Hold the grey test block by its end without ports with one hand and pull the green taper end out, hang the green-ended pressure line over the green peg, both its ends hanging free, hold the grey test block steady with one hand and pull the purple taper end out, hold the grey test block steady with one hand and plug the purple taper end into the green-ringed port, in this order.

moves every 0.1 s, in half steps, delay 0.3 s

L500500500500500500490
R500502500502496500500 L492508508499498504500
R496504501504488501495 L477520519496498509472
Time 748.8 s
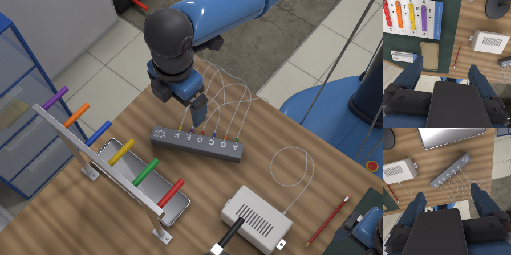C564 R486694355500600500428500569094e539659410 L564692280500600500428500569094e616658334

R493506502505480503500 L461532538494496515500
R489510503507472504496 L448538557495494521461
R488512505509466504500 L446540575496494522500
R488512507511466505496 L449536586499492518473
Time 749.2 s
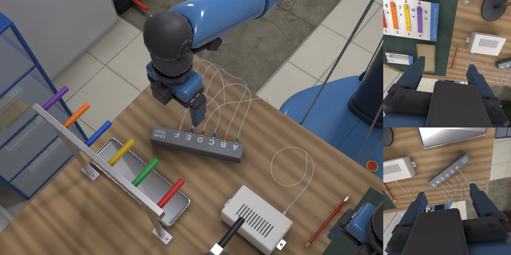C564 R485695355499600502424498565089e539658409 L560695283495600498427498568080e617660336

R490514508511466505500 L453530593502492515500
R490514508511464505497 L459526595503494513486
R490514508512464503500 L465522598503496511500
R490512508512466503496 L466520601506496510500
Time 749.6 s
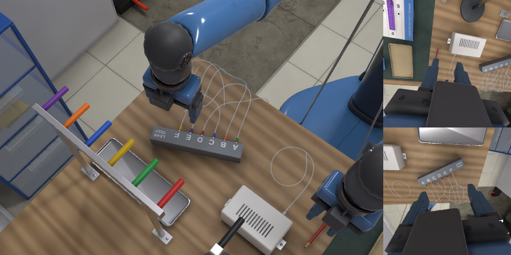C564 R483697356495599509410491543081e539657408 L549703300481598496424488564031e619671348

R490512508511466505500 L468520601506494508500
R489514510511466505496 L470522600504494507500
R489514510511466505500 L470522600504496507500
R489512512512464503497 L468522599506496510500
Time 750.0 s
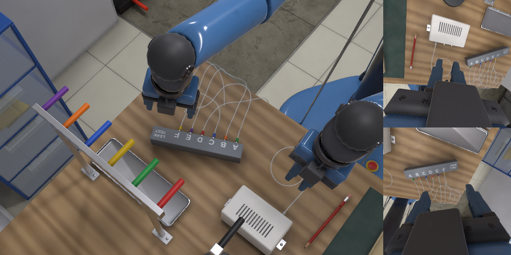C564 R480701358489598516402486517074e539656407 L541708322473596498423480561020e621679360

R489512512512464503500 L465522596505494512500
R489512510512466503497 L464524592503494511500
R489512510512466503500 L469520575503496511500
R489514512511466505500 L476514552501498511500
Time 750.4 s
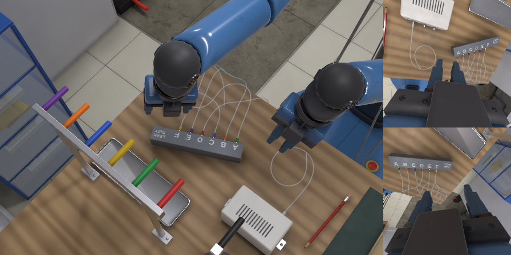C564 R478704360482596520402484488067e541658407 L534713344467594500422473557020e624683370

R489514510511466505500 L486510530500498506500
R490512508512466503500
R491512510512466503500
R489512510512466503500 L500498500
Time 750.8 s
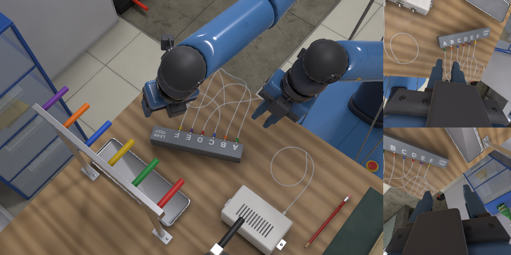C564 R475707362473594523409484461064e543661408 L528718359460592500423467554020e626686377

R489512510512466503500
R489512512512464503500
R489512512512464503500
R489514510512466503500
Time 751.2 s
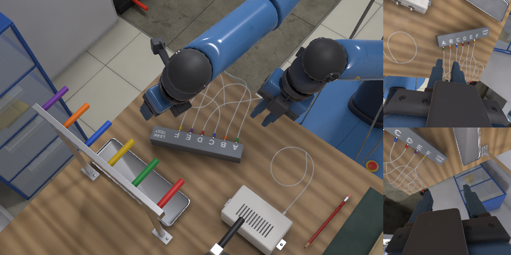C564 R473710364466591523423487438064e545665410 L528718359460592500423466554020e626686378

R489512510511466505500
R490512508511466505500
R490512508512466503500
R490512508512466503500
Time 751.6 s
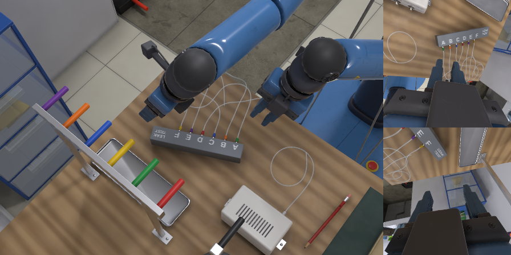C564 R470713366458588521443492418064e547669414 L528718359460592500423466554020e626686378

R492510506507472504500 L500500500
R495506503505482503500
R498504501504490501500
hold
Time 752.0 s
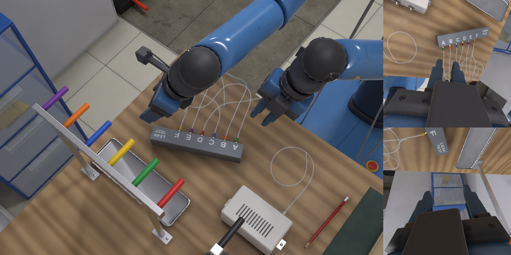C564 R468715368451586516466498406064e550673417 L528718359460592500423466554020e626686378

hold
hold
R502504500 L500504500
R502514500e502516500 L502514500e500516500
R500528500e500534500 L502530500e500532500
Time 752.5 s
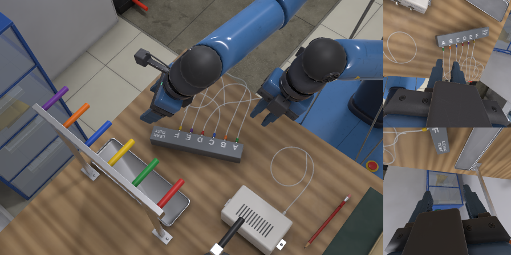C564 R467716368449585515473500404064e551675419 L528718359460592500423466554020e626686378

R500542500e500542500 L500542500e500542500
R498550500e501542502 L498550500e502542500
R500550500e501542502 L500550500e502542500
R500540500e500542500 L502542500e502542500
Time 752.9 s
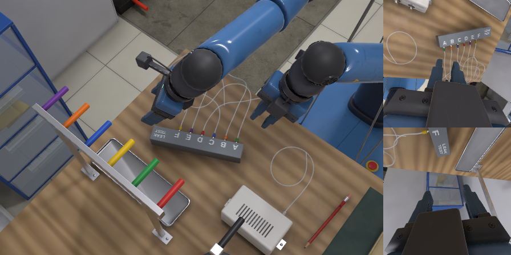C564 R468720368449585515473500404064e551678419 L528722359460592500423466554020e626689378

R500538500e500542500 L500538500e500542500
R500540500e500542500 L500540502e500542500
R500540500e502542500 L500540500e500542500
R500542500e502542500 L500542500e500542500
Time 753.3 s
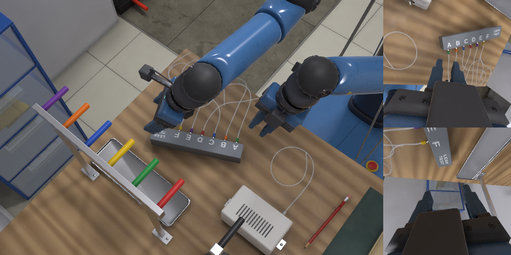C564 R467731368449585515473500404064e551688419 L528732359460592500423466554020e626699378

R500542500e502542500 L500540500e500542500
R502534500e500542500 L502532500e500540500
R502518500e500534500 L502520500e498532500
hold
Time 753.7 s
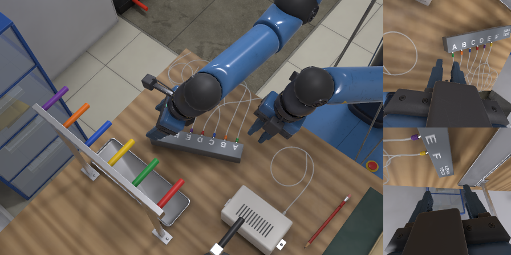C564 R467740368449585515473500404064e551697419 L528742359460592500423466554020e626708378

hold
hold
hold
L500500500
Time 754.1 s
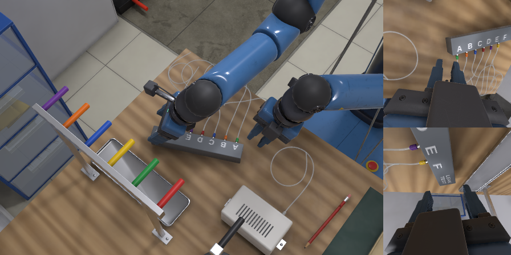C564 R468745368449585515473500404064e551704419 L528746359460592500423466554020e626715378

R500508500
R500522500500498500500
R500536500500498500495
R502550500500498500500
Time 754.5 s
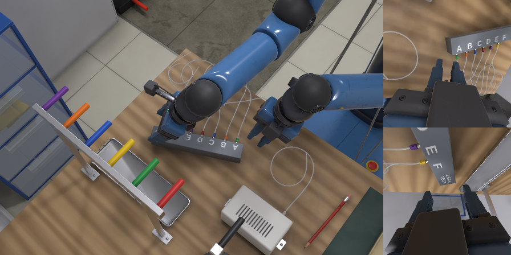C564 R468745368449585515473500404064e551703419 L528746359460592500423466554020e626715378

R502554500500498500494
R502544500
R502528499
R502512499
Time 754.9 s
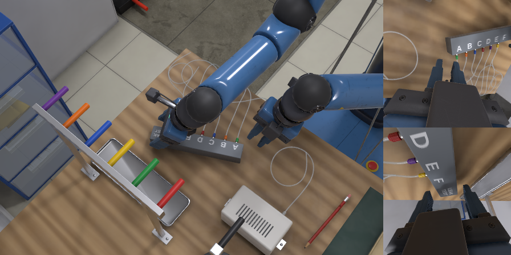C564 R468754368449585514474501403058e551704419 L528746359460592500423466554020e626715378

R500502500
R500500502500498500460
R500500500500498500460
R502500500500500500460
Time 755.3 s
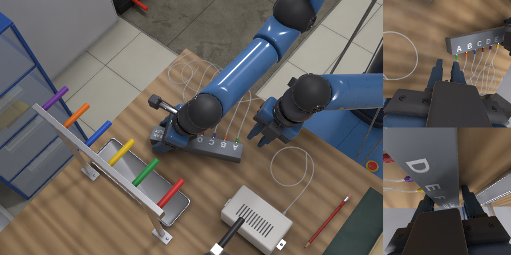C564 R468759368449585514474500403058e551704419 L528746359460592500423466554020e626715378

R502500500500500500490
R500500500500500500490
R500500500500500500490
hold
hold
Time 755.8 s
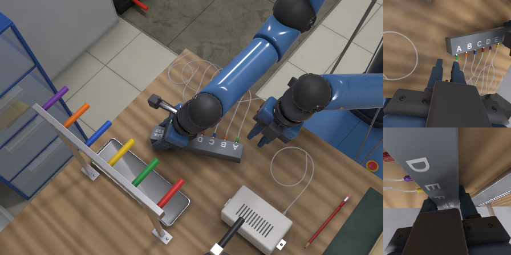C564 R468759368449585514475500403044e551704419 L528746359460592500423466554020e626715378

hold
R505500505500506500500
R513500514500512500500
R521500524500520500500
R527500532500528500500
R528500534500530500500
R529500532500530500500
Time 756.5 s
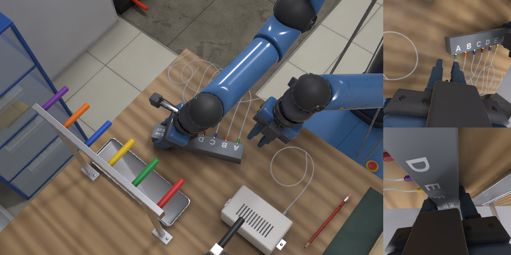C564 R470759370450585517469500405044e553706420 L528746359460592500423466554020e626715378

R524500527500524500500 L501502502
R516502519500516500500 L503502505500496500500
R508502510500510500500 L503502505
hold
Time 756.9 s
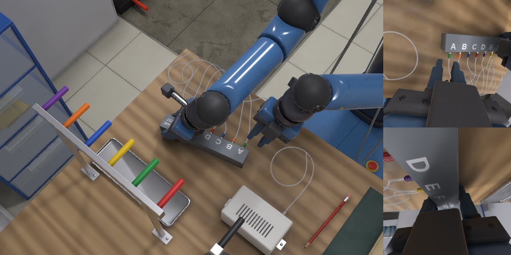C564 R475759376454585526451500413044e555707422 L528746359460592500423466554020e626715378

hold
hold
hold
hold
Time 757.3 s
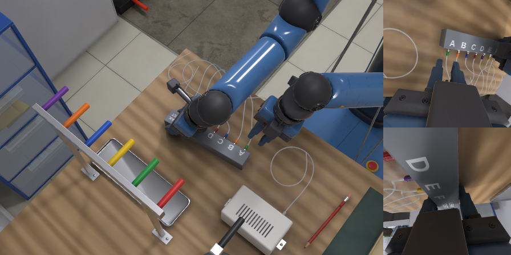C564 R477759379456585529445500417044e555708422 L528747360460592499422466552020e626715378

hold
hold
hold
hold
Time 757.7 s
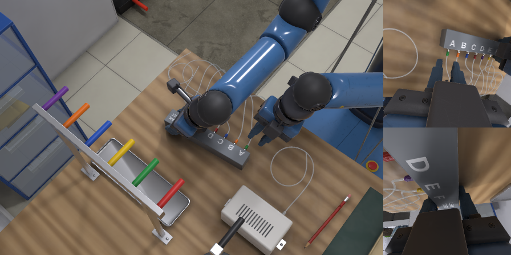C564 R477759379456585529445500417044e555708422 L528747360460592499422466552020e626715378

hold
hold
hold
hold
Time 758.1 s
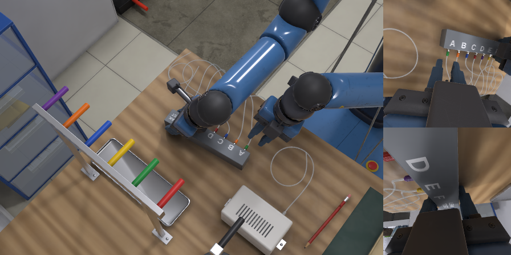C564 R477759379456585529445500417044e555708422 L528747360460592499422466552020e626715378

L494514500
L487528501500500500497
L483542502
L481548503
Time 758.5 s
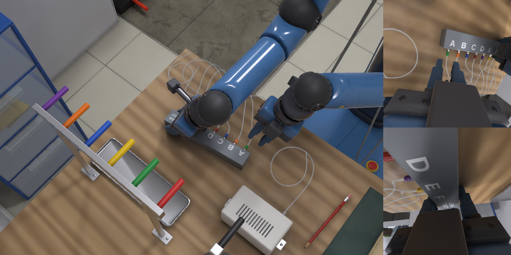C564 R477759379456585529445500417044e555708422 L528747360460592499422466552020e626715378

L483540502
L489528501
L496514501
hold
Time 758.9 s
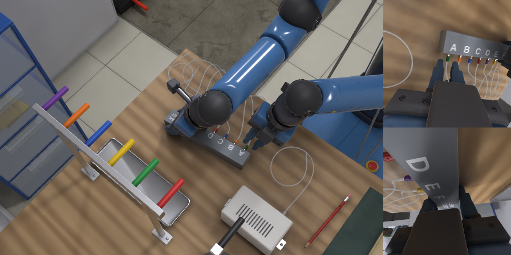C564 R477759379456585529445500417044e555708422 L524757361460592500422466552017e624714378

L500500500
L500500500500500500483
hold
L498500500
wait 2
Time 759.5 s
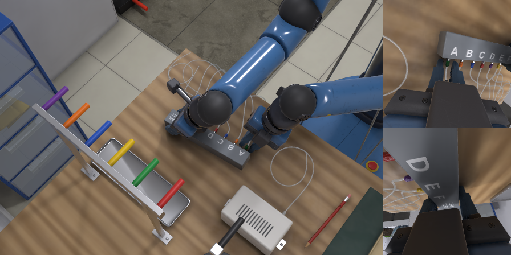C564 R477759379456585529445500417044e555708422 L523759361460592499422466552017e624714378

hold
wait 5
R500502500500502502500 L501498504502498500500
R500502500500504502500 L505498512502496500500
R502502500500508500500 L508498518500494500500
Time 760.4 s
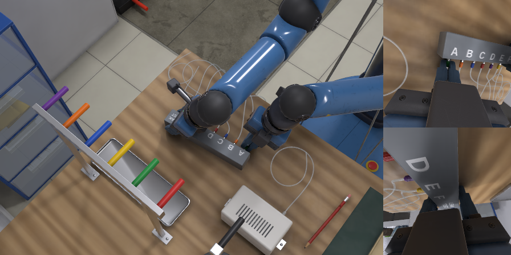C564 R477759379456585529445500417044e555708422 L523759361460592499422466552006e624714378

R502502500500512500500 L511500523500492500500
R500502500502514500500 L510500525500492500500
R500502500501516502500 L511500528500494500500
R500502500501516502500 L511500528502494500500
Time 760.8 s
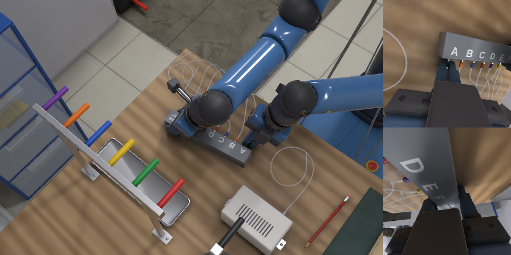C564 R478759379457585530443500418044e555708422 L524759363460592497419466548006e626715380

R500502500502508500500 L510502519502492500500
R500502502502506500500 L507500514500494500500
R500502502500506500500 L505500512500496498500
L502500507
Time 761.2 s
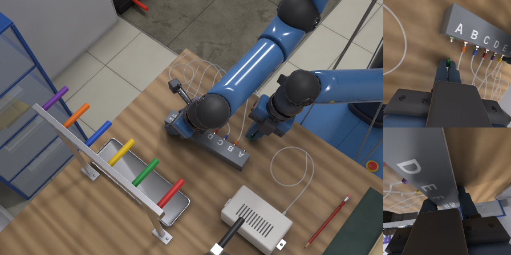C564 R478759379459585533437500423044e554706420 L527759368460591496417465544007e628716382

L500500502500498500500
hold
hold
hold
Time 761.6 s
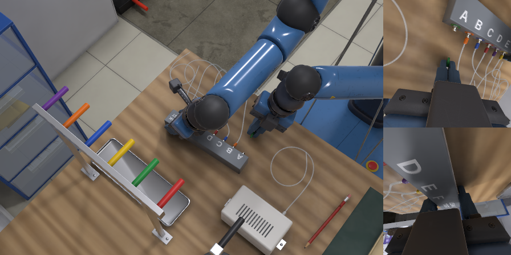C564 R478759379459585534435499424044e553706420 L528759370460592495416466542006e629717383

hold
hold
hold
hold
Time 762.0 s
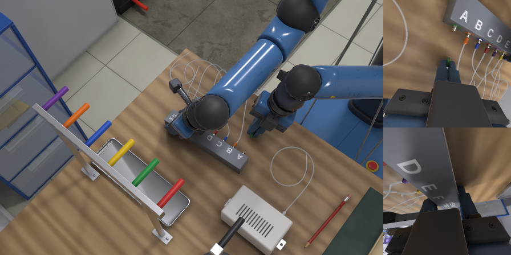C564 R478759379459585534435499424044e553706420 L527759370460592495416466541006e629717383

hold
hold
hold
hold
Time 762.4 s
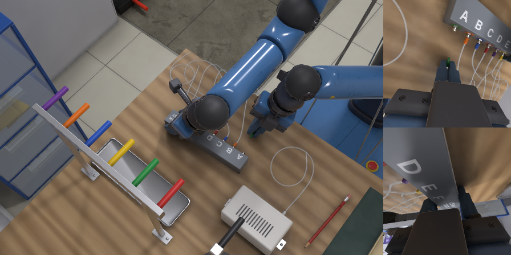C564 R478759379459585534435499424044e553706420 L527759370460592495416466541006e629717383

hold
hold
hold
R500502502
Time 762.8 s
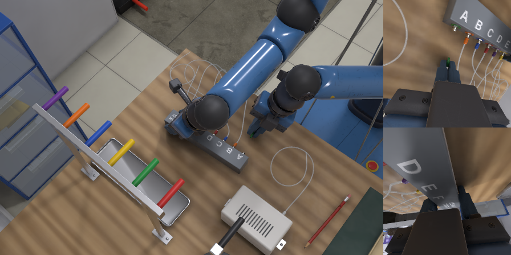C564 R478759379459585534435499424044e553706420 L527759370460592495416466541006e629717383

hold
hold
R500502502502498499500 L507488496
R500500502502494499513 L518472488
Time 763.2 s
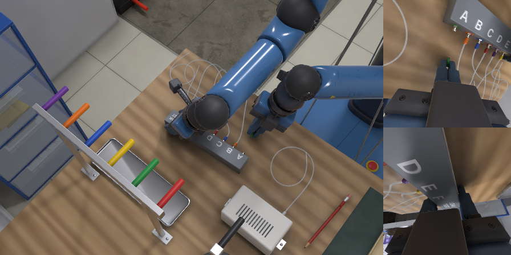C564 R478759379459585534435499424044e553706420 L527759370460592495416466541006e629717383

R500500500502492499500 L530456481
R500500500500492500500 L537440476
R500498500500494500500 L536432474498502500500
L525424473496504501500
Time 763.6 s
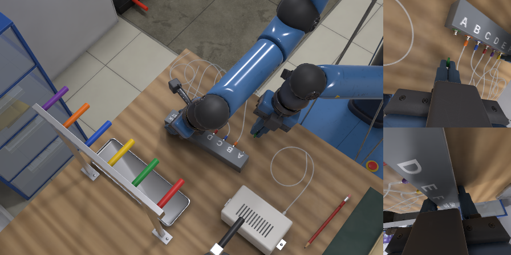C564 R478759379459585534436500423044e554706420 L530755368460591495416465541006e631717383

R498490500497498495500 L505414474488508505500
R498482500494498490500 L484404475479514509500
R498466501488500482500 L472400479474518512500
R498454501484500475500 L466398481474518514500
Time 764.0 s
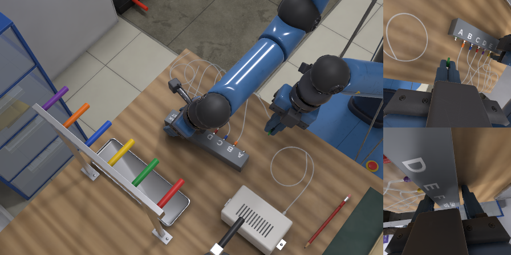C564 R478759379458585532439500421057e554707421 L536739362458591493417465544006e633718381

R500446500483500471500 L464398480474518512500
R504446501483500471500 L464396480476518512500
R509454496479506476500 L466396481476518512500
R515466491475514483500 L466398481474518514500
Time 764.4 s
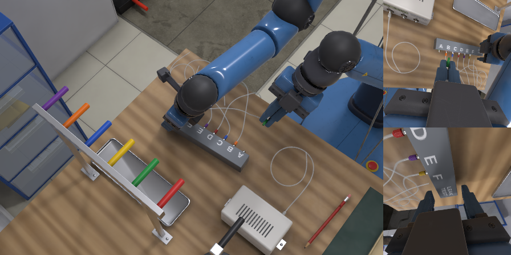C564 R477751379472593523440501420057e551706422 L530717358449584483427468561006e626715380

R519474488471518491500 L465398483474520514500
R524480488471520493500 L465396483476520512500
R526482486473520493500 L465396483476518512500
R526482486473520493500 L465398483476518514500
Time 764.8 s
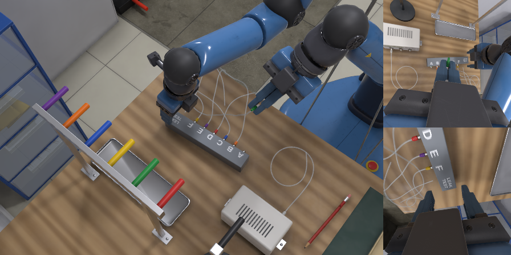C564 R480742378487599507434497425057e546703424 L522694353438574476440474576006e615708378

R526482486473520493500 L465398483476518514500
R527480484473520493500 L467396483476518514500
R527482484471520491500 L467398483476518512500
R525480484471520493500 L469404486476516512500
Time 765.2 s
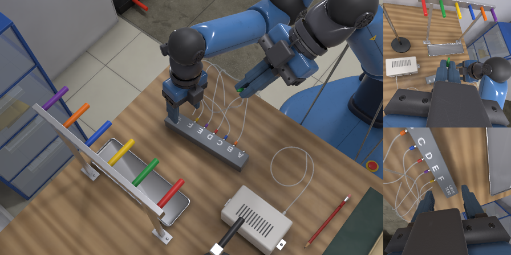C564 R486737374491598485422484440057e549709430 L513669349426561473456485589006e603697375

R524480486471520493500 L474420489481514512500
R526480486473520493500 L484444492487510509500
R524480486473520493500 L493470496493504504500
R525478484471520493500 L498488500
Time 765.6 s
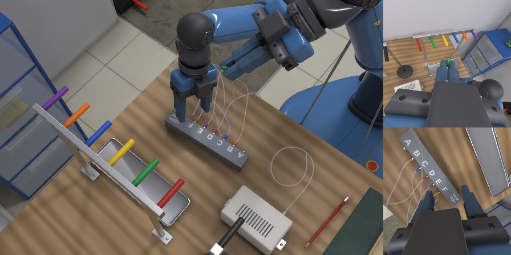C564 R491733371493594467414477455057e552712433 L507650346418551473467497594006e597689372

R524478486471520493500 L500498500
R524478488473520493500
R524478486473520493500
R524478486471520493500
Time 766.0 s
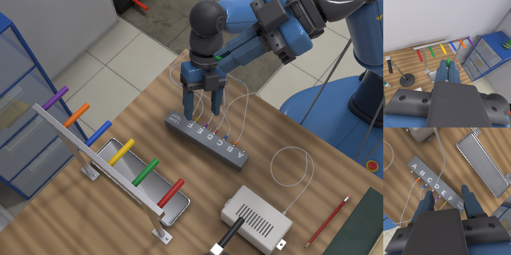C564 R496729367491585449407474474057e558716439 L505644345416547474470500595006e594685371

R524478488471520493500
R524478488472520495500
R522478487472520495500
R522478487471520493500
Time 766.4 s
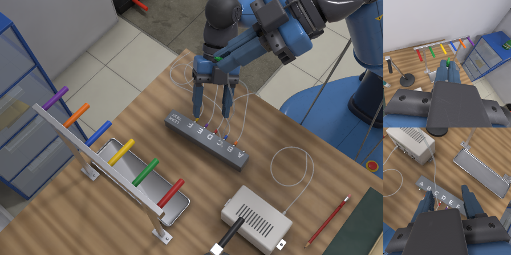C564 R502724364485573434403476495057e565720444 L505644345416547474470500595006e594685371

R522478487471520493500
R523476489473520493500
R523476489472520495500
R521476489470520494500
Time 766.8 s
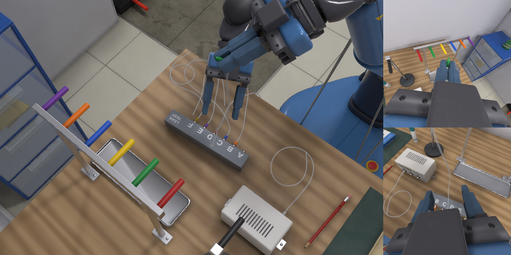C564 R507718361476557421403483517057e576724451 L505644345416547474470500595006e594685371

R521476491471520493500
R520478493475520494500
R516484494478516496500
R512486495484510498500
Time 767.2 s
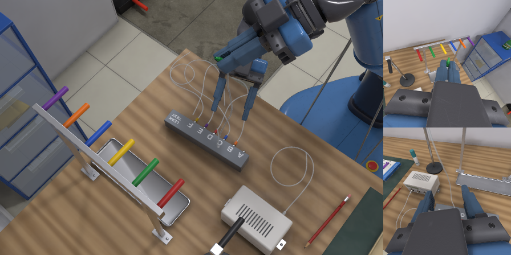C564 R511714359467542416406491533057e582725456 L505644345416547474470500595006e594685371

R507492498492504498500
hold
hold
hold
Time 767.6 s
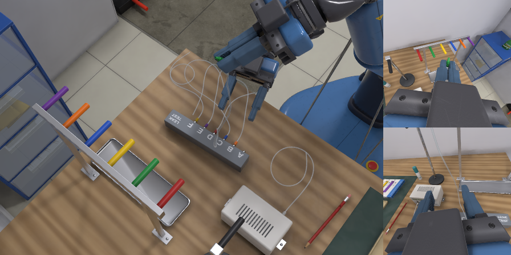C564 R514710358459531414410500543057e588726460 L505644345416547474470500595006e594685371

hold
hold
hold
hold
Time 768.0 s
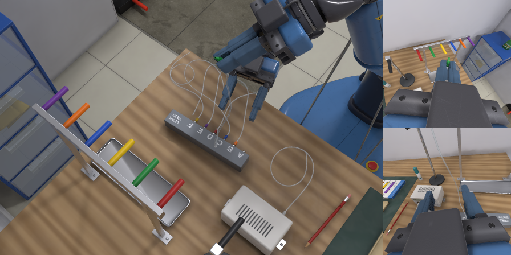C564 R514710358459531414410500543057e588726461 L505644345416547474470500595006e594685371

hold
hold
hold
hold
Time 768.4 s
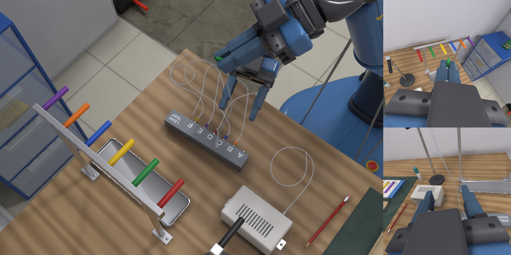C564 R514710358459531414410500543057e588726461 L505644345416547474470500595006e594685371

R494500492495500503496
R486500482492500508487
R476500471488498514500
R470500465483496516478
R468500463481496516500
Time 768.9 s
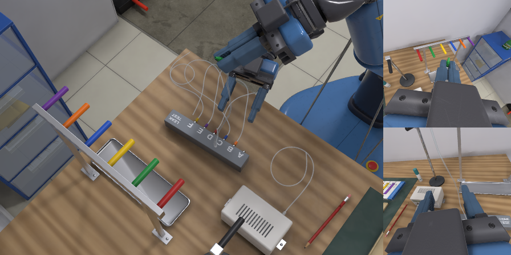C564 R513710356458527413410499543057e588726460 L505644346416547474470500595006e594685371

R472500466484496514495
R477498476489498512500
R485500486492500508500
hold
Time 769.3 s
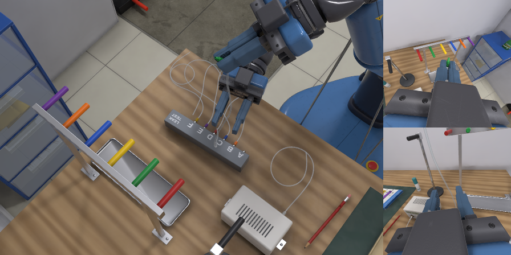C564 R507711349458513410409494541031e585725457 L505644345416547474470500595006e594685371

R500498498
hold
R500500500500498500468
R500500500
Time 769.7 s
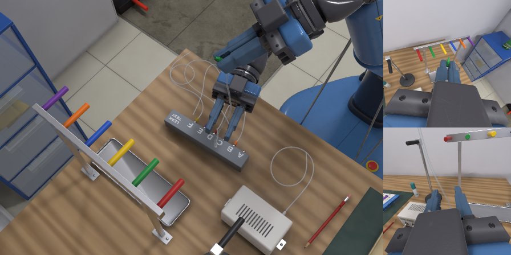C564 R504710346458507409409491541031e583725455 L505644345416547474470500595006e594685371

R500500500500500500500
hold
hold
hold
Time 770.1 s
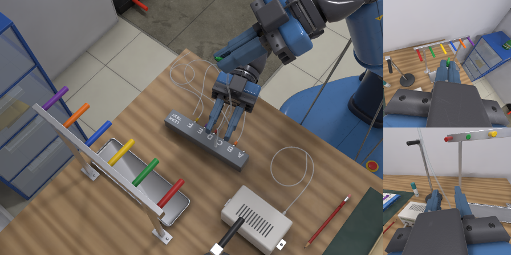C564 R504710346459507409409491540023e582725455 L505644345416547474470500595006e594685371

hold
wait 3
R495492495506496501500 L501518494500502498500
R488484491512492501500 L502540486501502494500
R479476484520486501500 L502562478502502490500
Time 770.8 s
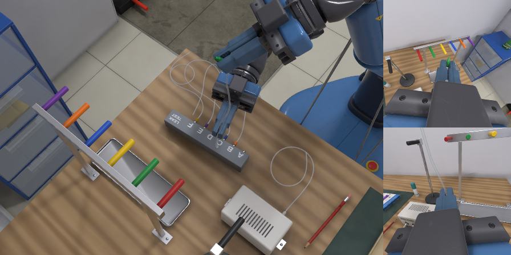C564 R504711346459507409409491541002e583725455 L505644345416547474470500595006e594685371

R474470481526482503500 L501578471503504488500
R471466478530482504500 L502588469503504486500
R470466480532482502500 L502588469503504486500
R470466480531480502500 L503586472503504488500
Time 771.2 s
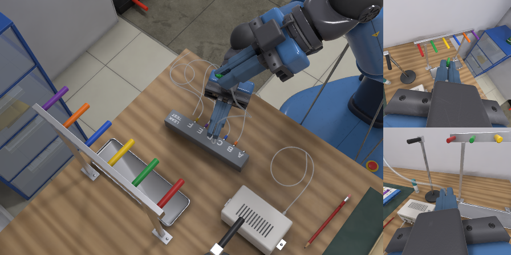C564 R501706343466516407406486532002e577724450 L505655342418552476472500596006e597688369

R470464482530480504500 L503588474503504486500
R471464482530480504500 L501590473503502486500
R471464482531480502500 L498588475503504486500
R470466482531480502500 L496588476504504484500
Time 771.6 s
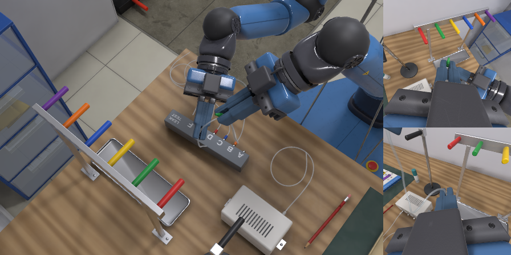C564 R494699339479537410403479514002e562717438 L505674335423560480475501597006e603695366

R469466484530482504500 L494588476504504484500
R471464484530482504500 L493590480504504484500
R475466485528482503500 L492590482504504484500
R480474489522486502500 L492588482504504484500
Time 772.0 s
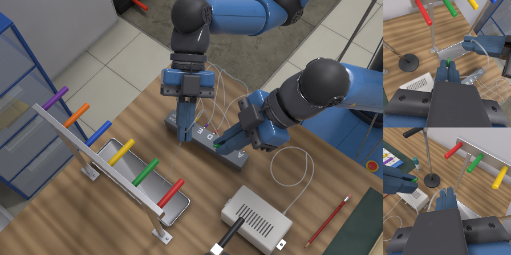C564 R487691335492557418403476493002e545704426 L504694330430569483478501597006e607698364

R487482495514492502500 L492588483504504483500
R494490499506496501500 L489584485502504484500
L489578485502504486500
L493562488503504488500
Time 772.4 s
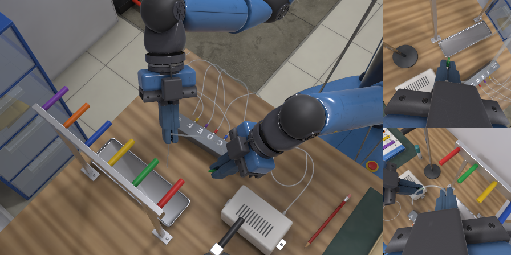C564 R482685332500571430405478477002e534688416 L502715325439578488481500598006e608697362

L496540493502502492514
R500498500 L499518496501500496500
hold
L504502501
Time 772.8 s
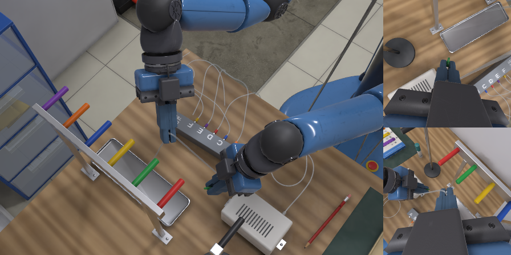C564 R481685332500573431406478476002e533686415 L500731322447584491484500599006e604693360

hold
hold
hold
hold
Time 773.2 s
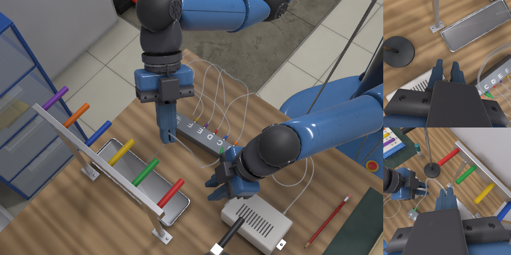C564 R481684332500572431406477476002e533686415 L500732322448585492484500599020e603692359

hold
L500498500
hold
hold
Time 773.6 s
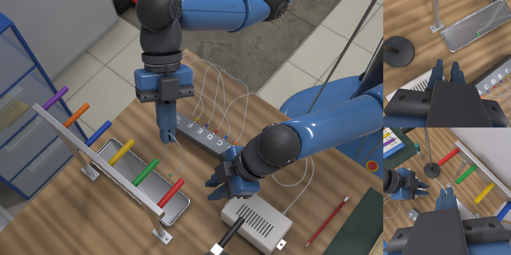C564 R481684332500572431406477476002e533686415 L500732322448585492484500599020e604692359

hold
hold
hold
hold
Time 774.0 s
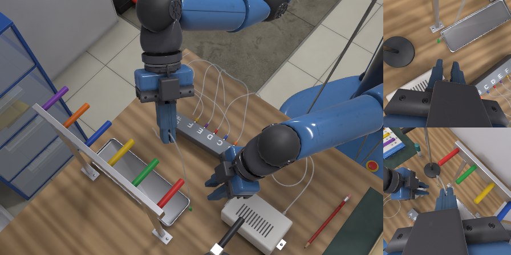C564 R481684332500572431406477476002e533686415 L500732322448585492484500599020e603692359

hold
hold
hold
hold
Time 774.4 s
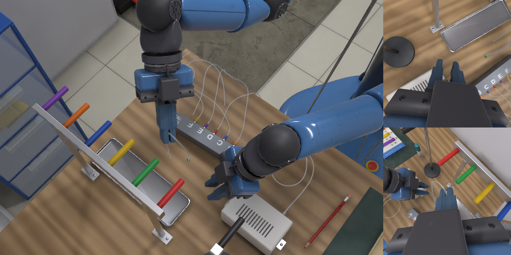C564 R481685332500572431406477476002e533686415 L500732322448585492484500599020e603692359

hold
hold
hold
hold
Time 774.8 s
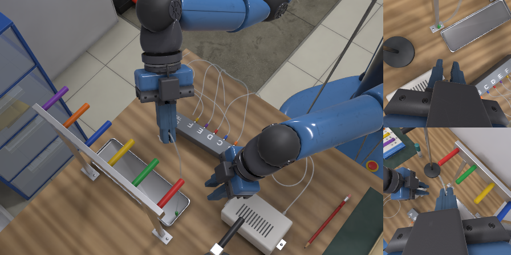C564 R481685332500572431406477476002e533686415 L500732322448585492484500599020e603692359

hold
hold
hold
hold
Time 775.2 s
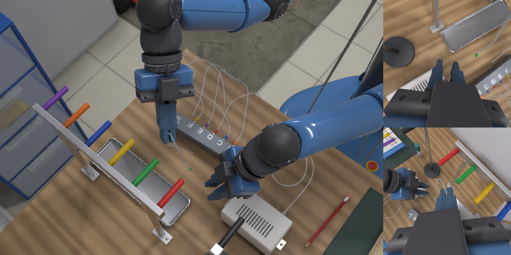C564 R481684332500572431406477476002e533686415 L500732322448585492484500599020e603692359

hold
hold
hold
hold
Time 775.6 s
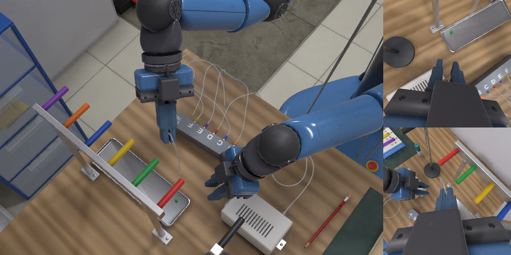C564 R481684332500572431406477476002e533686415 L500732322448585492484500599020e603692359

hold
hold
hold
hold
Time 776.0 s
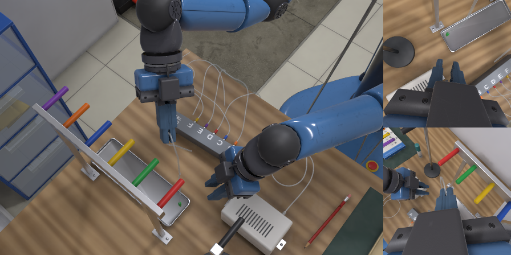C564 R481684332500572431406477476002e533686415 L500732322448585492484500599020e603692359

hold
hold
hold
hold
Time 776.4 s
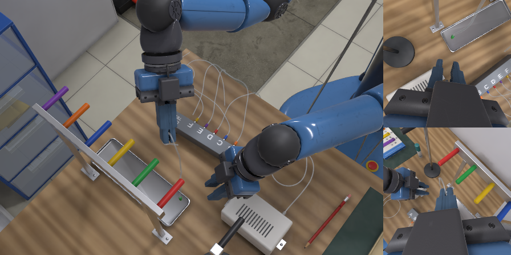C564 R481684332500572431406477476002e533686415 L500732322448585492484500599020e603692359

hold
hold
hold
hold
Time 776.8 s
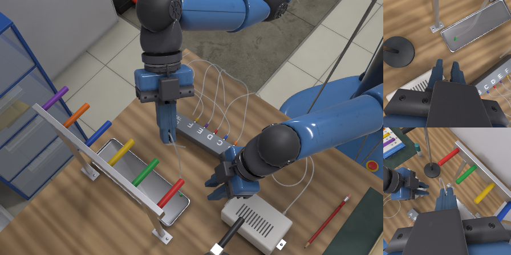C564 R481684332500572431406477476002e533686415 L500732322448585492484500599020e603692359

hold
hold
hold
hold
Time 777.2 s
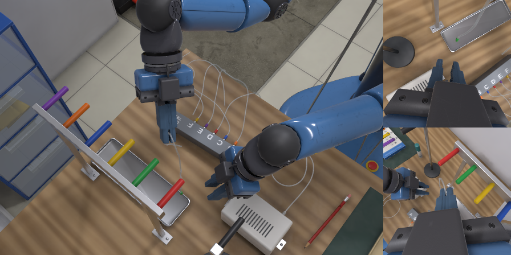C564 R481684332500572431406477476002e533686415 L500732322448585492484500599020e603692359

hold
hold
hold
hold
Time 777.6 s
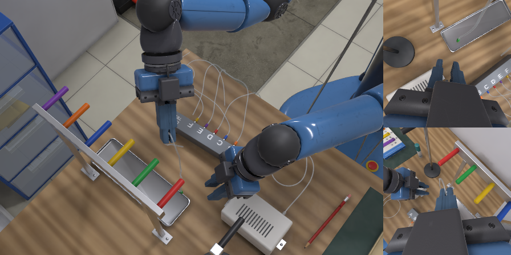C564 R481684332500572431406477476002e533686415 L500732322448585492484500599020e603692359

hold
hold
hold
R488500489501500496500
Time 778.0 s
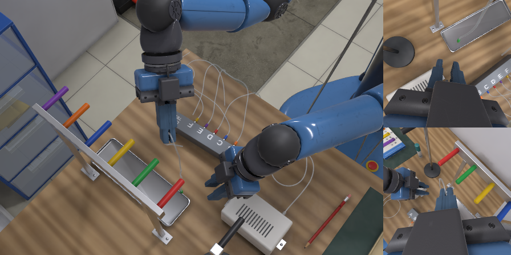C564 R481684332500572431406477476002e533686415 L500732322448585492484500599020e603692359

R475500475502500490500
R464502464503500486500
R459502460503502486500
R465502468503502488500
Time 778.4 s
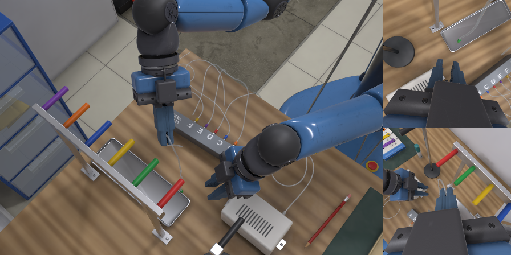C564 R479685330502573431405480476002e532684414 L500732322448585492484500599020e603692359

R472504479502500490500
R477506486502500492500
R483508494501500494511
R490506498501500496500
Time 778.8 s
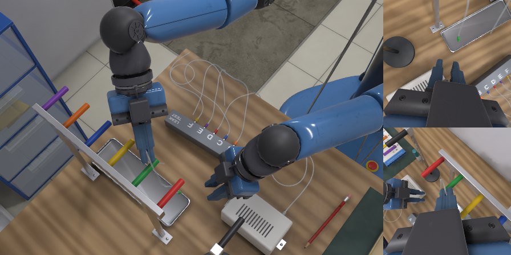C564 R471686322510574433404490476002e525669410 L500732322448585492484500599020e603692359

hold
hold
hold
hold
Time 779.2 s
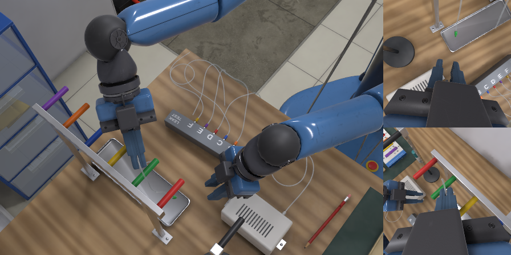C564 R468687321513574434403495475002e522659409 L500732322448585492484500599020e603692359

hold
hold
hold
hold
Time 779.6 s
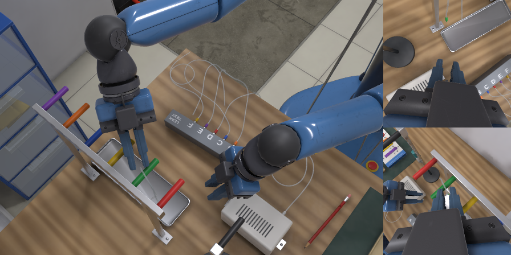C564 R468687321513574434403495475013e522659409 L500732322448585492484500599020e603692359

R499486512498500508500 L500504515504496499500
R499474527497500514500 L503508530507490498500
R512482542496500516500 L504510540509484498500
R528494553496500517500 L503510546511482499500
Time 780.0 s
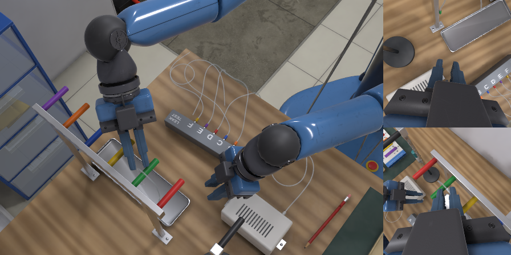C564 R468687321512574434403494475013e522659409 L500732322448585492483499599020e603692359

R535508556498498516508 L502510550513482497500
R530536559506488510500 L503516561515478498500
R523568564513478505516 L503518569517474496500
R515586564518474503500 L504520573519472497500
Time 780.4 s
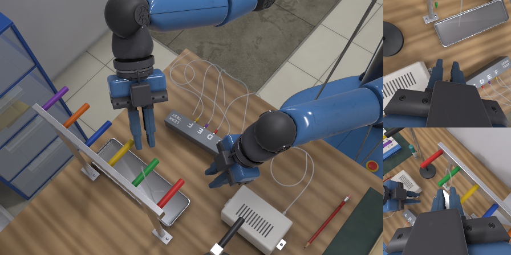C564 R472684331502573432405481476013e526675413 L501735331450586492472492596020e604694363

R509590562518472501519 L504520573519472497500
R507590562518472501500 L504520573517474496500
R509590562520472501508 L504518573517474496500
R508590564520474501500 L504518573519472497500
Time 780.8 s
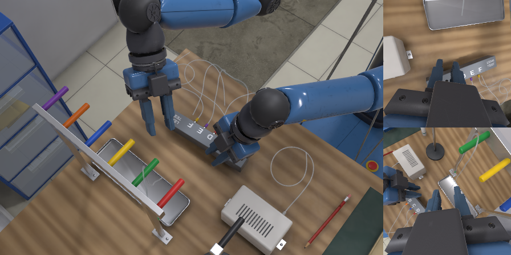C564 R476699344509580440411480459035e530687420 L502739346454589494453481586020e605698370

R509590562518474501508 L504518573519472497500
R509590562518474501500 L505520569517474496500
R506588564520474503508 L503518563517476496500
R505584561520474503500 L502512548513482497500
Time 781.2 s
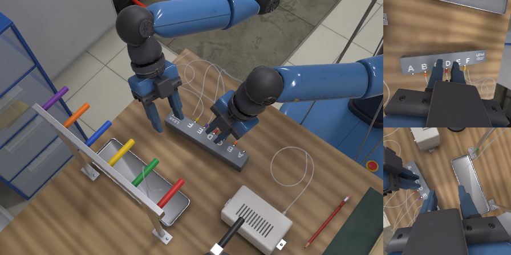C564 R478719358520587456422487439051e531691425 L503743363457590498435471571020e606700377

R506578555518476503503 L501506529509490498500
R506558541512482501500 L501502513
R504536526508488500500
R501518513
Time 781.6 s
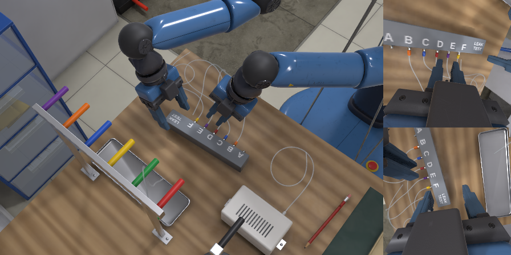C564 R480739372526593473436496423064e532695428 L504747375460592501424466556020e606701382

hold
hold
hold
hold
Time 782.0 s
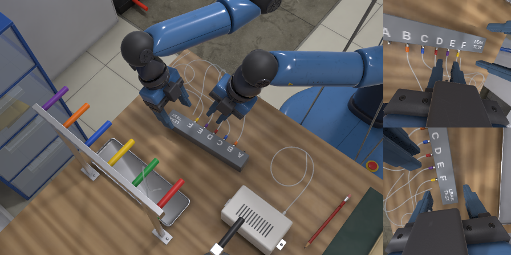C564 R481746377528594480442500419064e533696429 L504747376460592502424466555020e606701382

L500500500500498500500
hold
hold
hold
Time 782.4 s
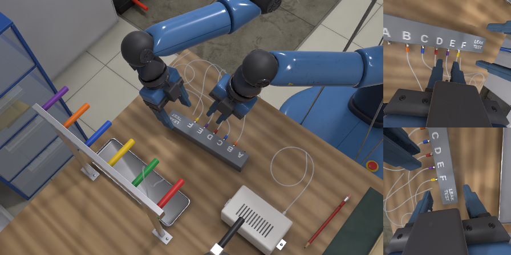C564 R480746377528594480442500419064e533696429 L504747376460592502424466555020e606701382

hold
hold
hold
hold
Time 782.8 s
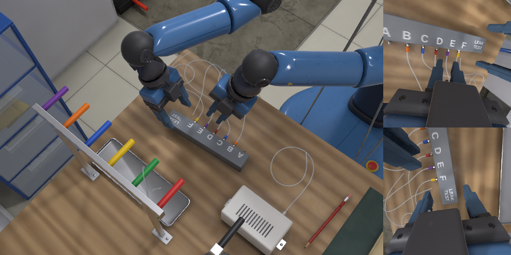C564 R481746377528594480442500419064e533696429 L503747376460592501423466554020e606701382

hold
hold
hold
R502514500500500500497 L496512501
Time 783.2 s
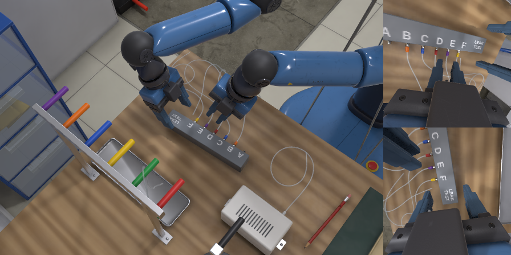C564 R481746377528594480442500419064e533696429 L503747376460592501423466554020e606701382

R504532499 L489528503
R507548498 L484542504
R507554496 L483548504500502500497
R507546498 L483540502
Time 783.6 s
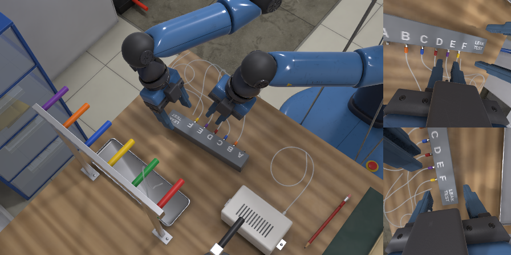C564 R481748377528594480442500419064e533696429 L503749376460592501423466554020e606701382

R504530499500500502497 L489528501
R502514499 L495512503
hold
hold
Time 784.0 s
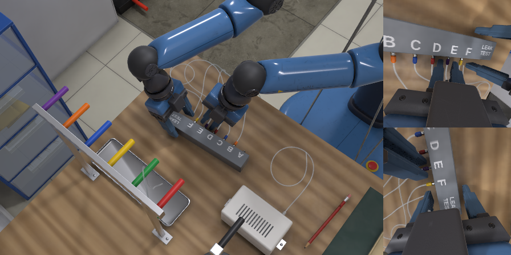C564 R482759376528594480442500419058e534697429 L499758377460592502424466555017e602697383

R500498500500502500460
R500500500500502500460
R500500500500500500460
R500500500500500500490
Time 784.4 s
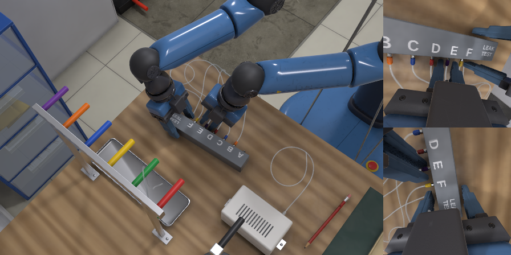C564 R482760376528594480442500419051e534698429 L499759377460592502424466555017e601696383

R500500500500500500490
R500500500500500500490
hold
R500502500
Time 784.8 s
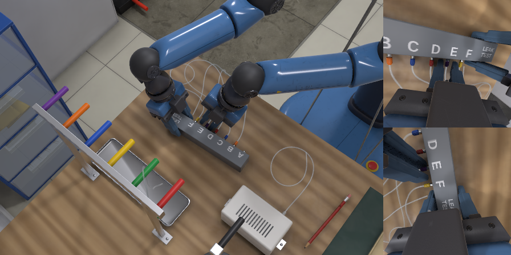C564 R482760376528594480441500419044e534698429 L499759377460592502424466555017e601696383

hold
hold
hold
hold
L500502498500502500483
L500502498500504500500
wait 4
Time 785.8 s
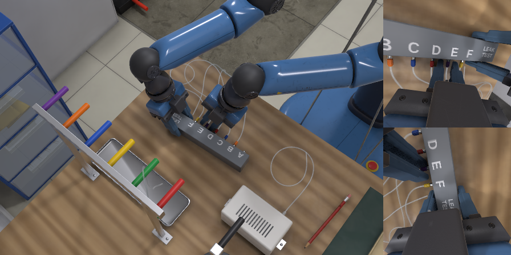C564 R482760376528594480441500419044e534698429 L499759377460592502425466556013e601696382

L501500502
L505500505
R500504500500502500500 L506500510500498500500
L509500513
R498504500500504500500 L511500515
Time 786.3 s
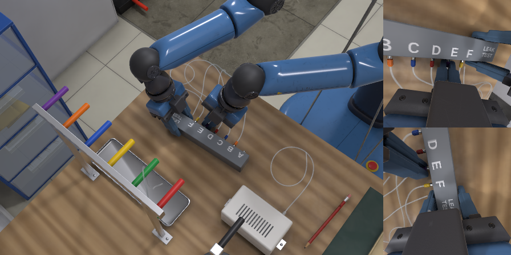C564 R482760376528594480441500419044e534698429 L499759377460592502425466556006e601696382

L511500515500498498500
R499502498500506500500 L507500512
L504500507500498500500
L502500507
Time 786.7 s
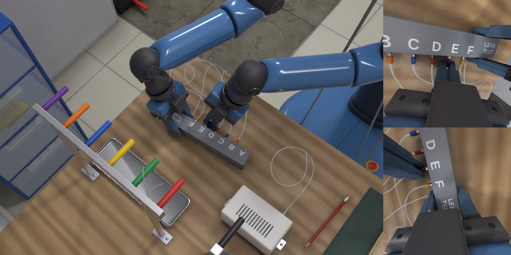C564 R482760376528594480441500419044e534698429 L500759379460592502424466556006e603698383

L503500505
hold
hold
hold
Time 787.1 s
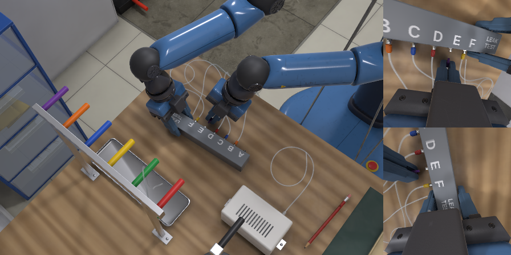C564 R482760376527594479440500420044e534698429 L501759381460592501424466555006e604700385

hold
R500502500500498500512 L505480497
R500500500500496500500 L515464489
R500500500500496500500 L537470470
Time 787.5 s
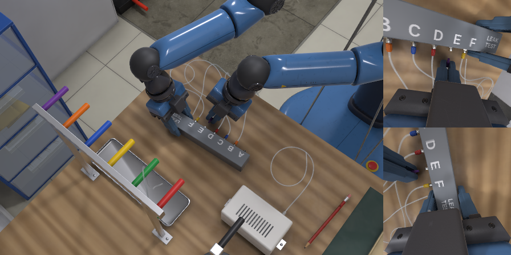C564 R482760376527594480440500420044e534698429 L502759381460592501424466555006e605700385

R500498500 L559482453500502500500
R502484499 L573492442
R505468495 L575498441500504500500
R525466484495500495500 L567510449
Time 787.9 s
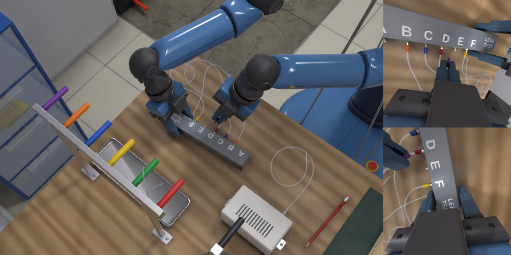C564 R482760376528594480441500419055e534697429 L507754377460591501424466555006e609704384

R547470471491502487500 L554522460
R562482458487502480500 L533530475
R570494452485502478500 L514530487
R570500452485502480500 L505520495
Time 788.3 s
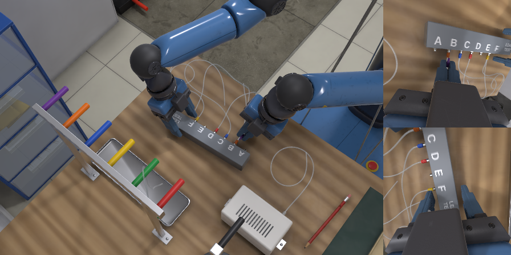C564 R486754373530593478441500419056e535698429 L522754365459591502425465556006e622713379

R562504458486502482496 L500506498
R540510473
R522518487497500495500
R507514496
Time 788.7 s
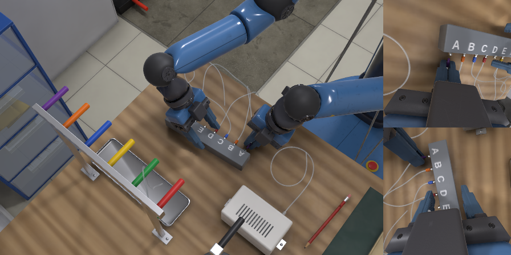C564 R501752363543584467440500420056e540702428 L525759362460591502425466556006e626715379

R500504500500500500500
hold
R500500500500500500460
R500500500500500500460
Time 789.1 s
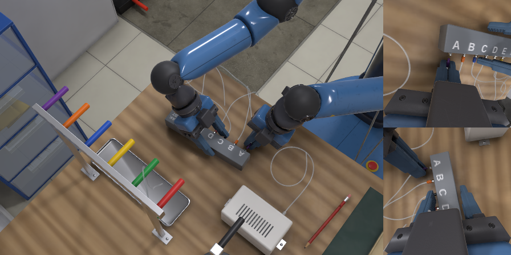C564 R505755360546582465440500420052e542703428 L525759362460591502425466556006e626715379

R500498500500500500460
hold
hold
hold
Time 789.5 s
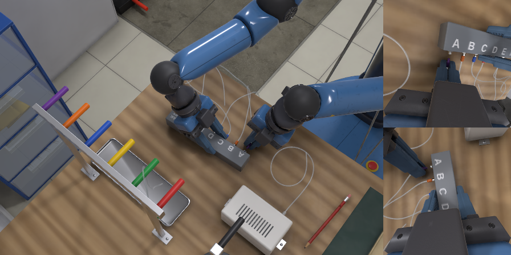C564 R505755360546582466440500420039e542703428 L525759362460591502425466556006e626715379

hold
R500500500
R500502500
hold
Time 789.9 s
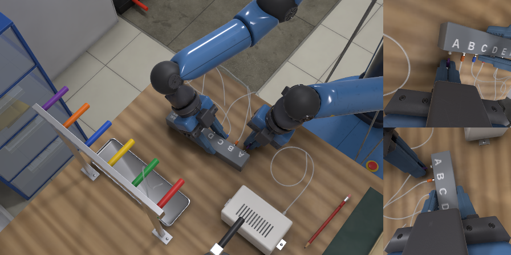C564 R505755360546582465440500420040e542703428 L525759362460591502425466556006e626715379

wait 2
L499500498
L497500495500498500500
L494500492
L492500492
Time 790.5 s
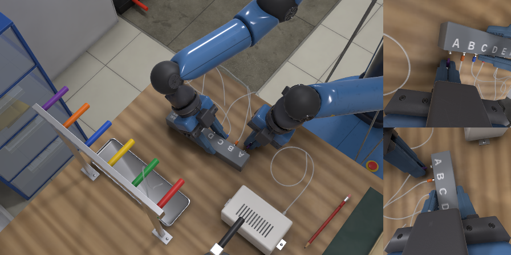C564 R505755360546582465440500420040e542703428 L525759362460591502425466556006e626715379

R502502500502496500500 L494500492
R503504503504494501500 L494500492
R505504505506492500500 L494500490
R506506508506490500500 L494500490
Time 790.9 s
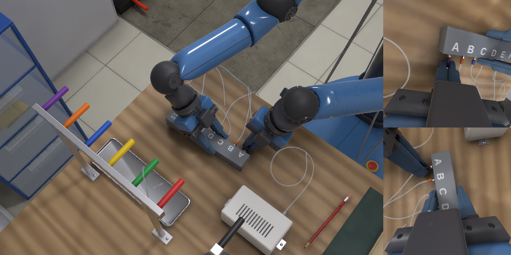C564 R505755360546582465440500420040e542703428 L524759361460592502424466556006e625714378

R506508510506488500500 L492500490
R508508510508488500500 L493500488
R508508510509486498500 L493500488
R508508510 L493500488
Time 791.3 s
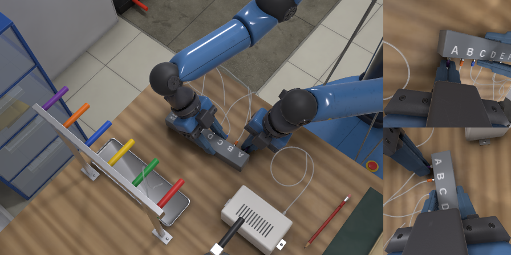C564 R504755360546582467441500419040e541702427 L523759360460592503425465556006e624714377

R508508510506488500500
hold
hold
R508508508505496497500 L496500493
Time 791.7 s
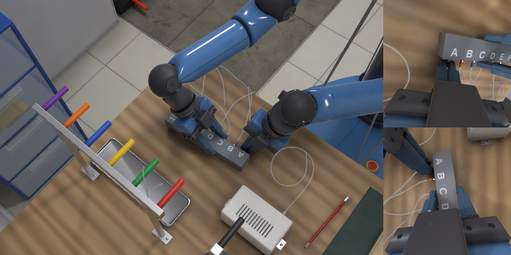C564 R504755360547583469444501417040e541701426 L523759359460592503425466556006e623713377

R506506508502500499500 L497500495
R505504503500504498500 L499500498
R504502501498506500500 L500500500
R502502500498504500500 L503500503
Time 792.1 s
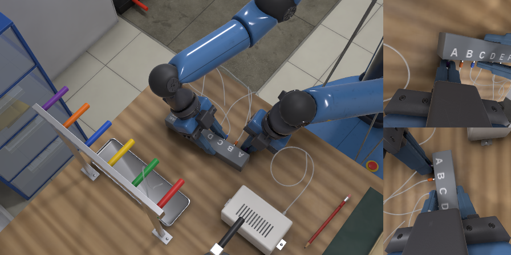C564 R504755360547583469443501418040e541702426 L523759359460592503425466556006e624713377

R502502500498502500500 L505500505
hold
hold
hold
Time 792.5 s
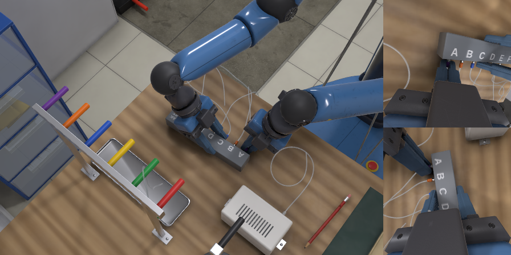C564 R505755360546582467441500420040e542703427 L523759359459591502425465556006e624714377

hold
hold
hold
R500500498498504500518 L501500502500500498512
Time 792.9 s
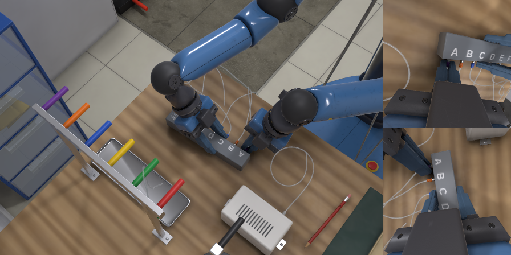C564 R505755360546582467441500419040e542703427 L523759359459591501424465556006e624714378

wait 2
R498496500 L501496502
R493486502 L508486502
R487472509 L515472500
R477456517498500501500 L522454502
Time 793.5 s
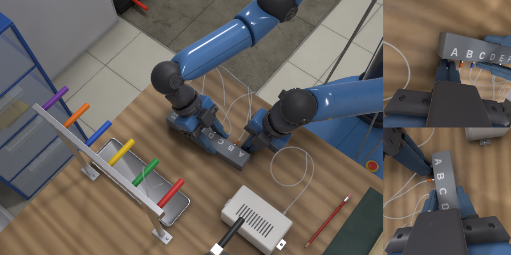C564 R505755360546582466440500420042e542703427 L523759359460592501424466556006e624714378

R467444523493500504500 L528440503
R463440524490500506500 L531436506
R465446524490500506500 L531442508
R473458518493500504500 L525458508
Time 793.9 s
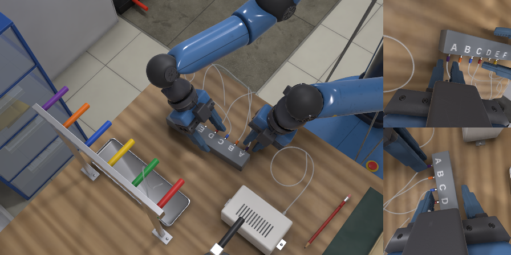C564 R502750362545582465440499420058e541703429 L526753360460592502424466556018e626715378

R483474510495500503500 L517472506
R491488504 L508486502
R498496501 L502496500
hold
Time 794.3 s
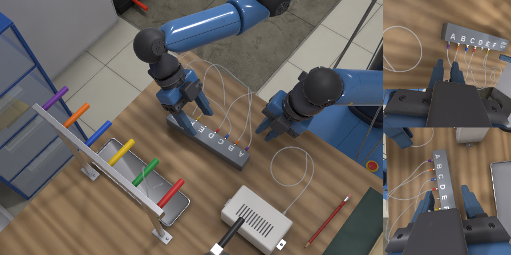C564 R494738367541581459440491421058e538702432 L533741361460592502424466556018e629716378

hold
hold
hold
hold
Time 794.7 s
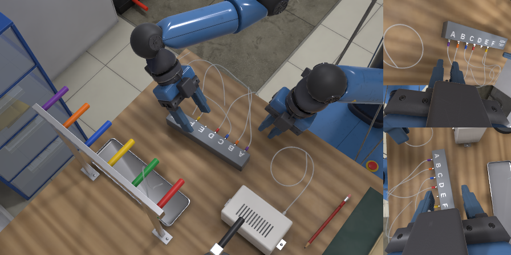C564 R493736368541581458440490421058e537702432 L534739361460592502424466556018e629716378

hold
hold
hold
hold
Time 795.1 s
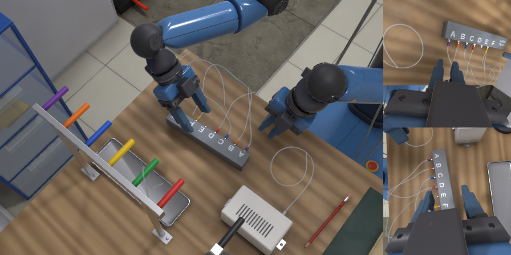C564 R493736368541581458440490421058e537702432 L534739361460592502424466556018e629716378

hold
hold
hold
hold
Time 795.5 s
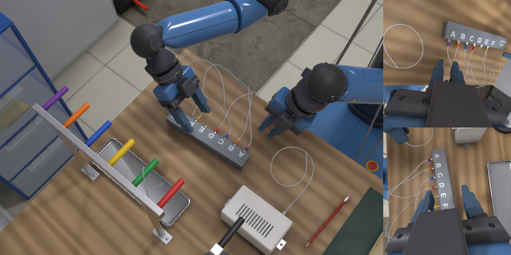C564 R493736368541581458440490421058e537702432 L534739361460592502424466556018e629716378

done
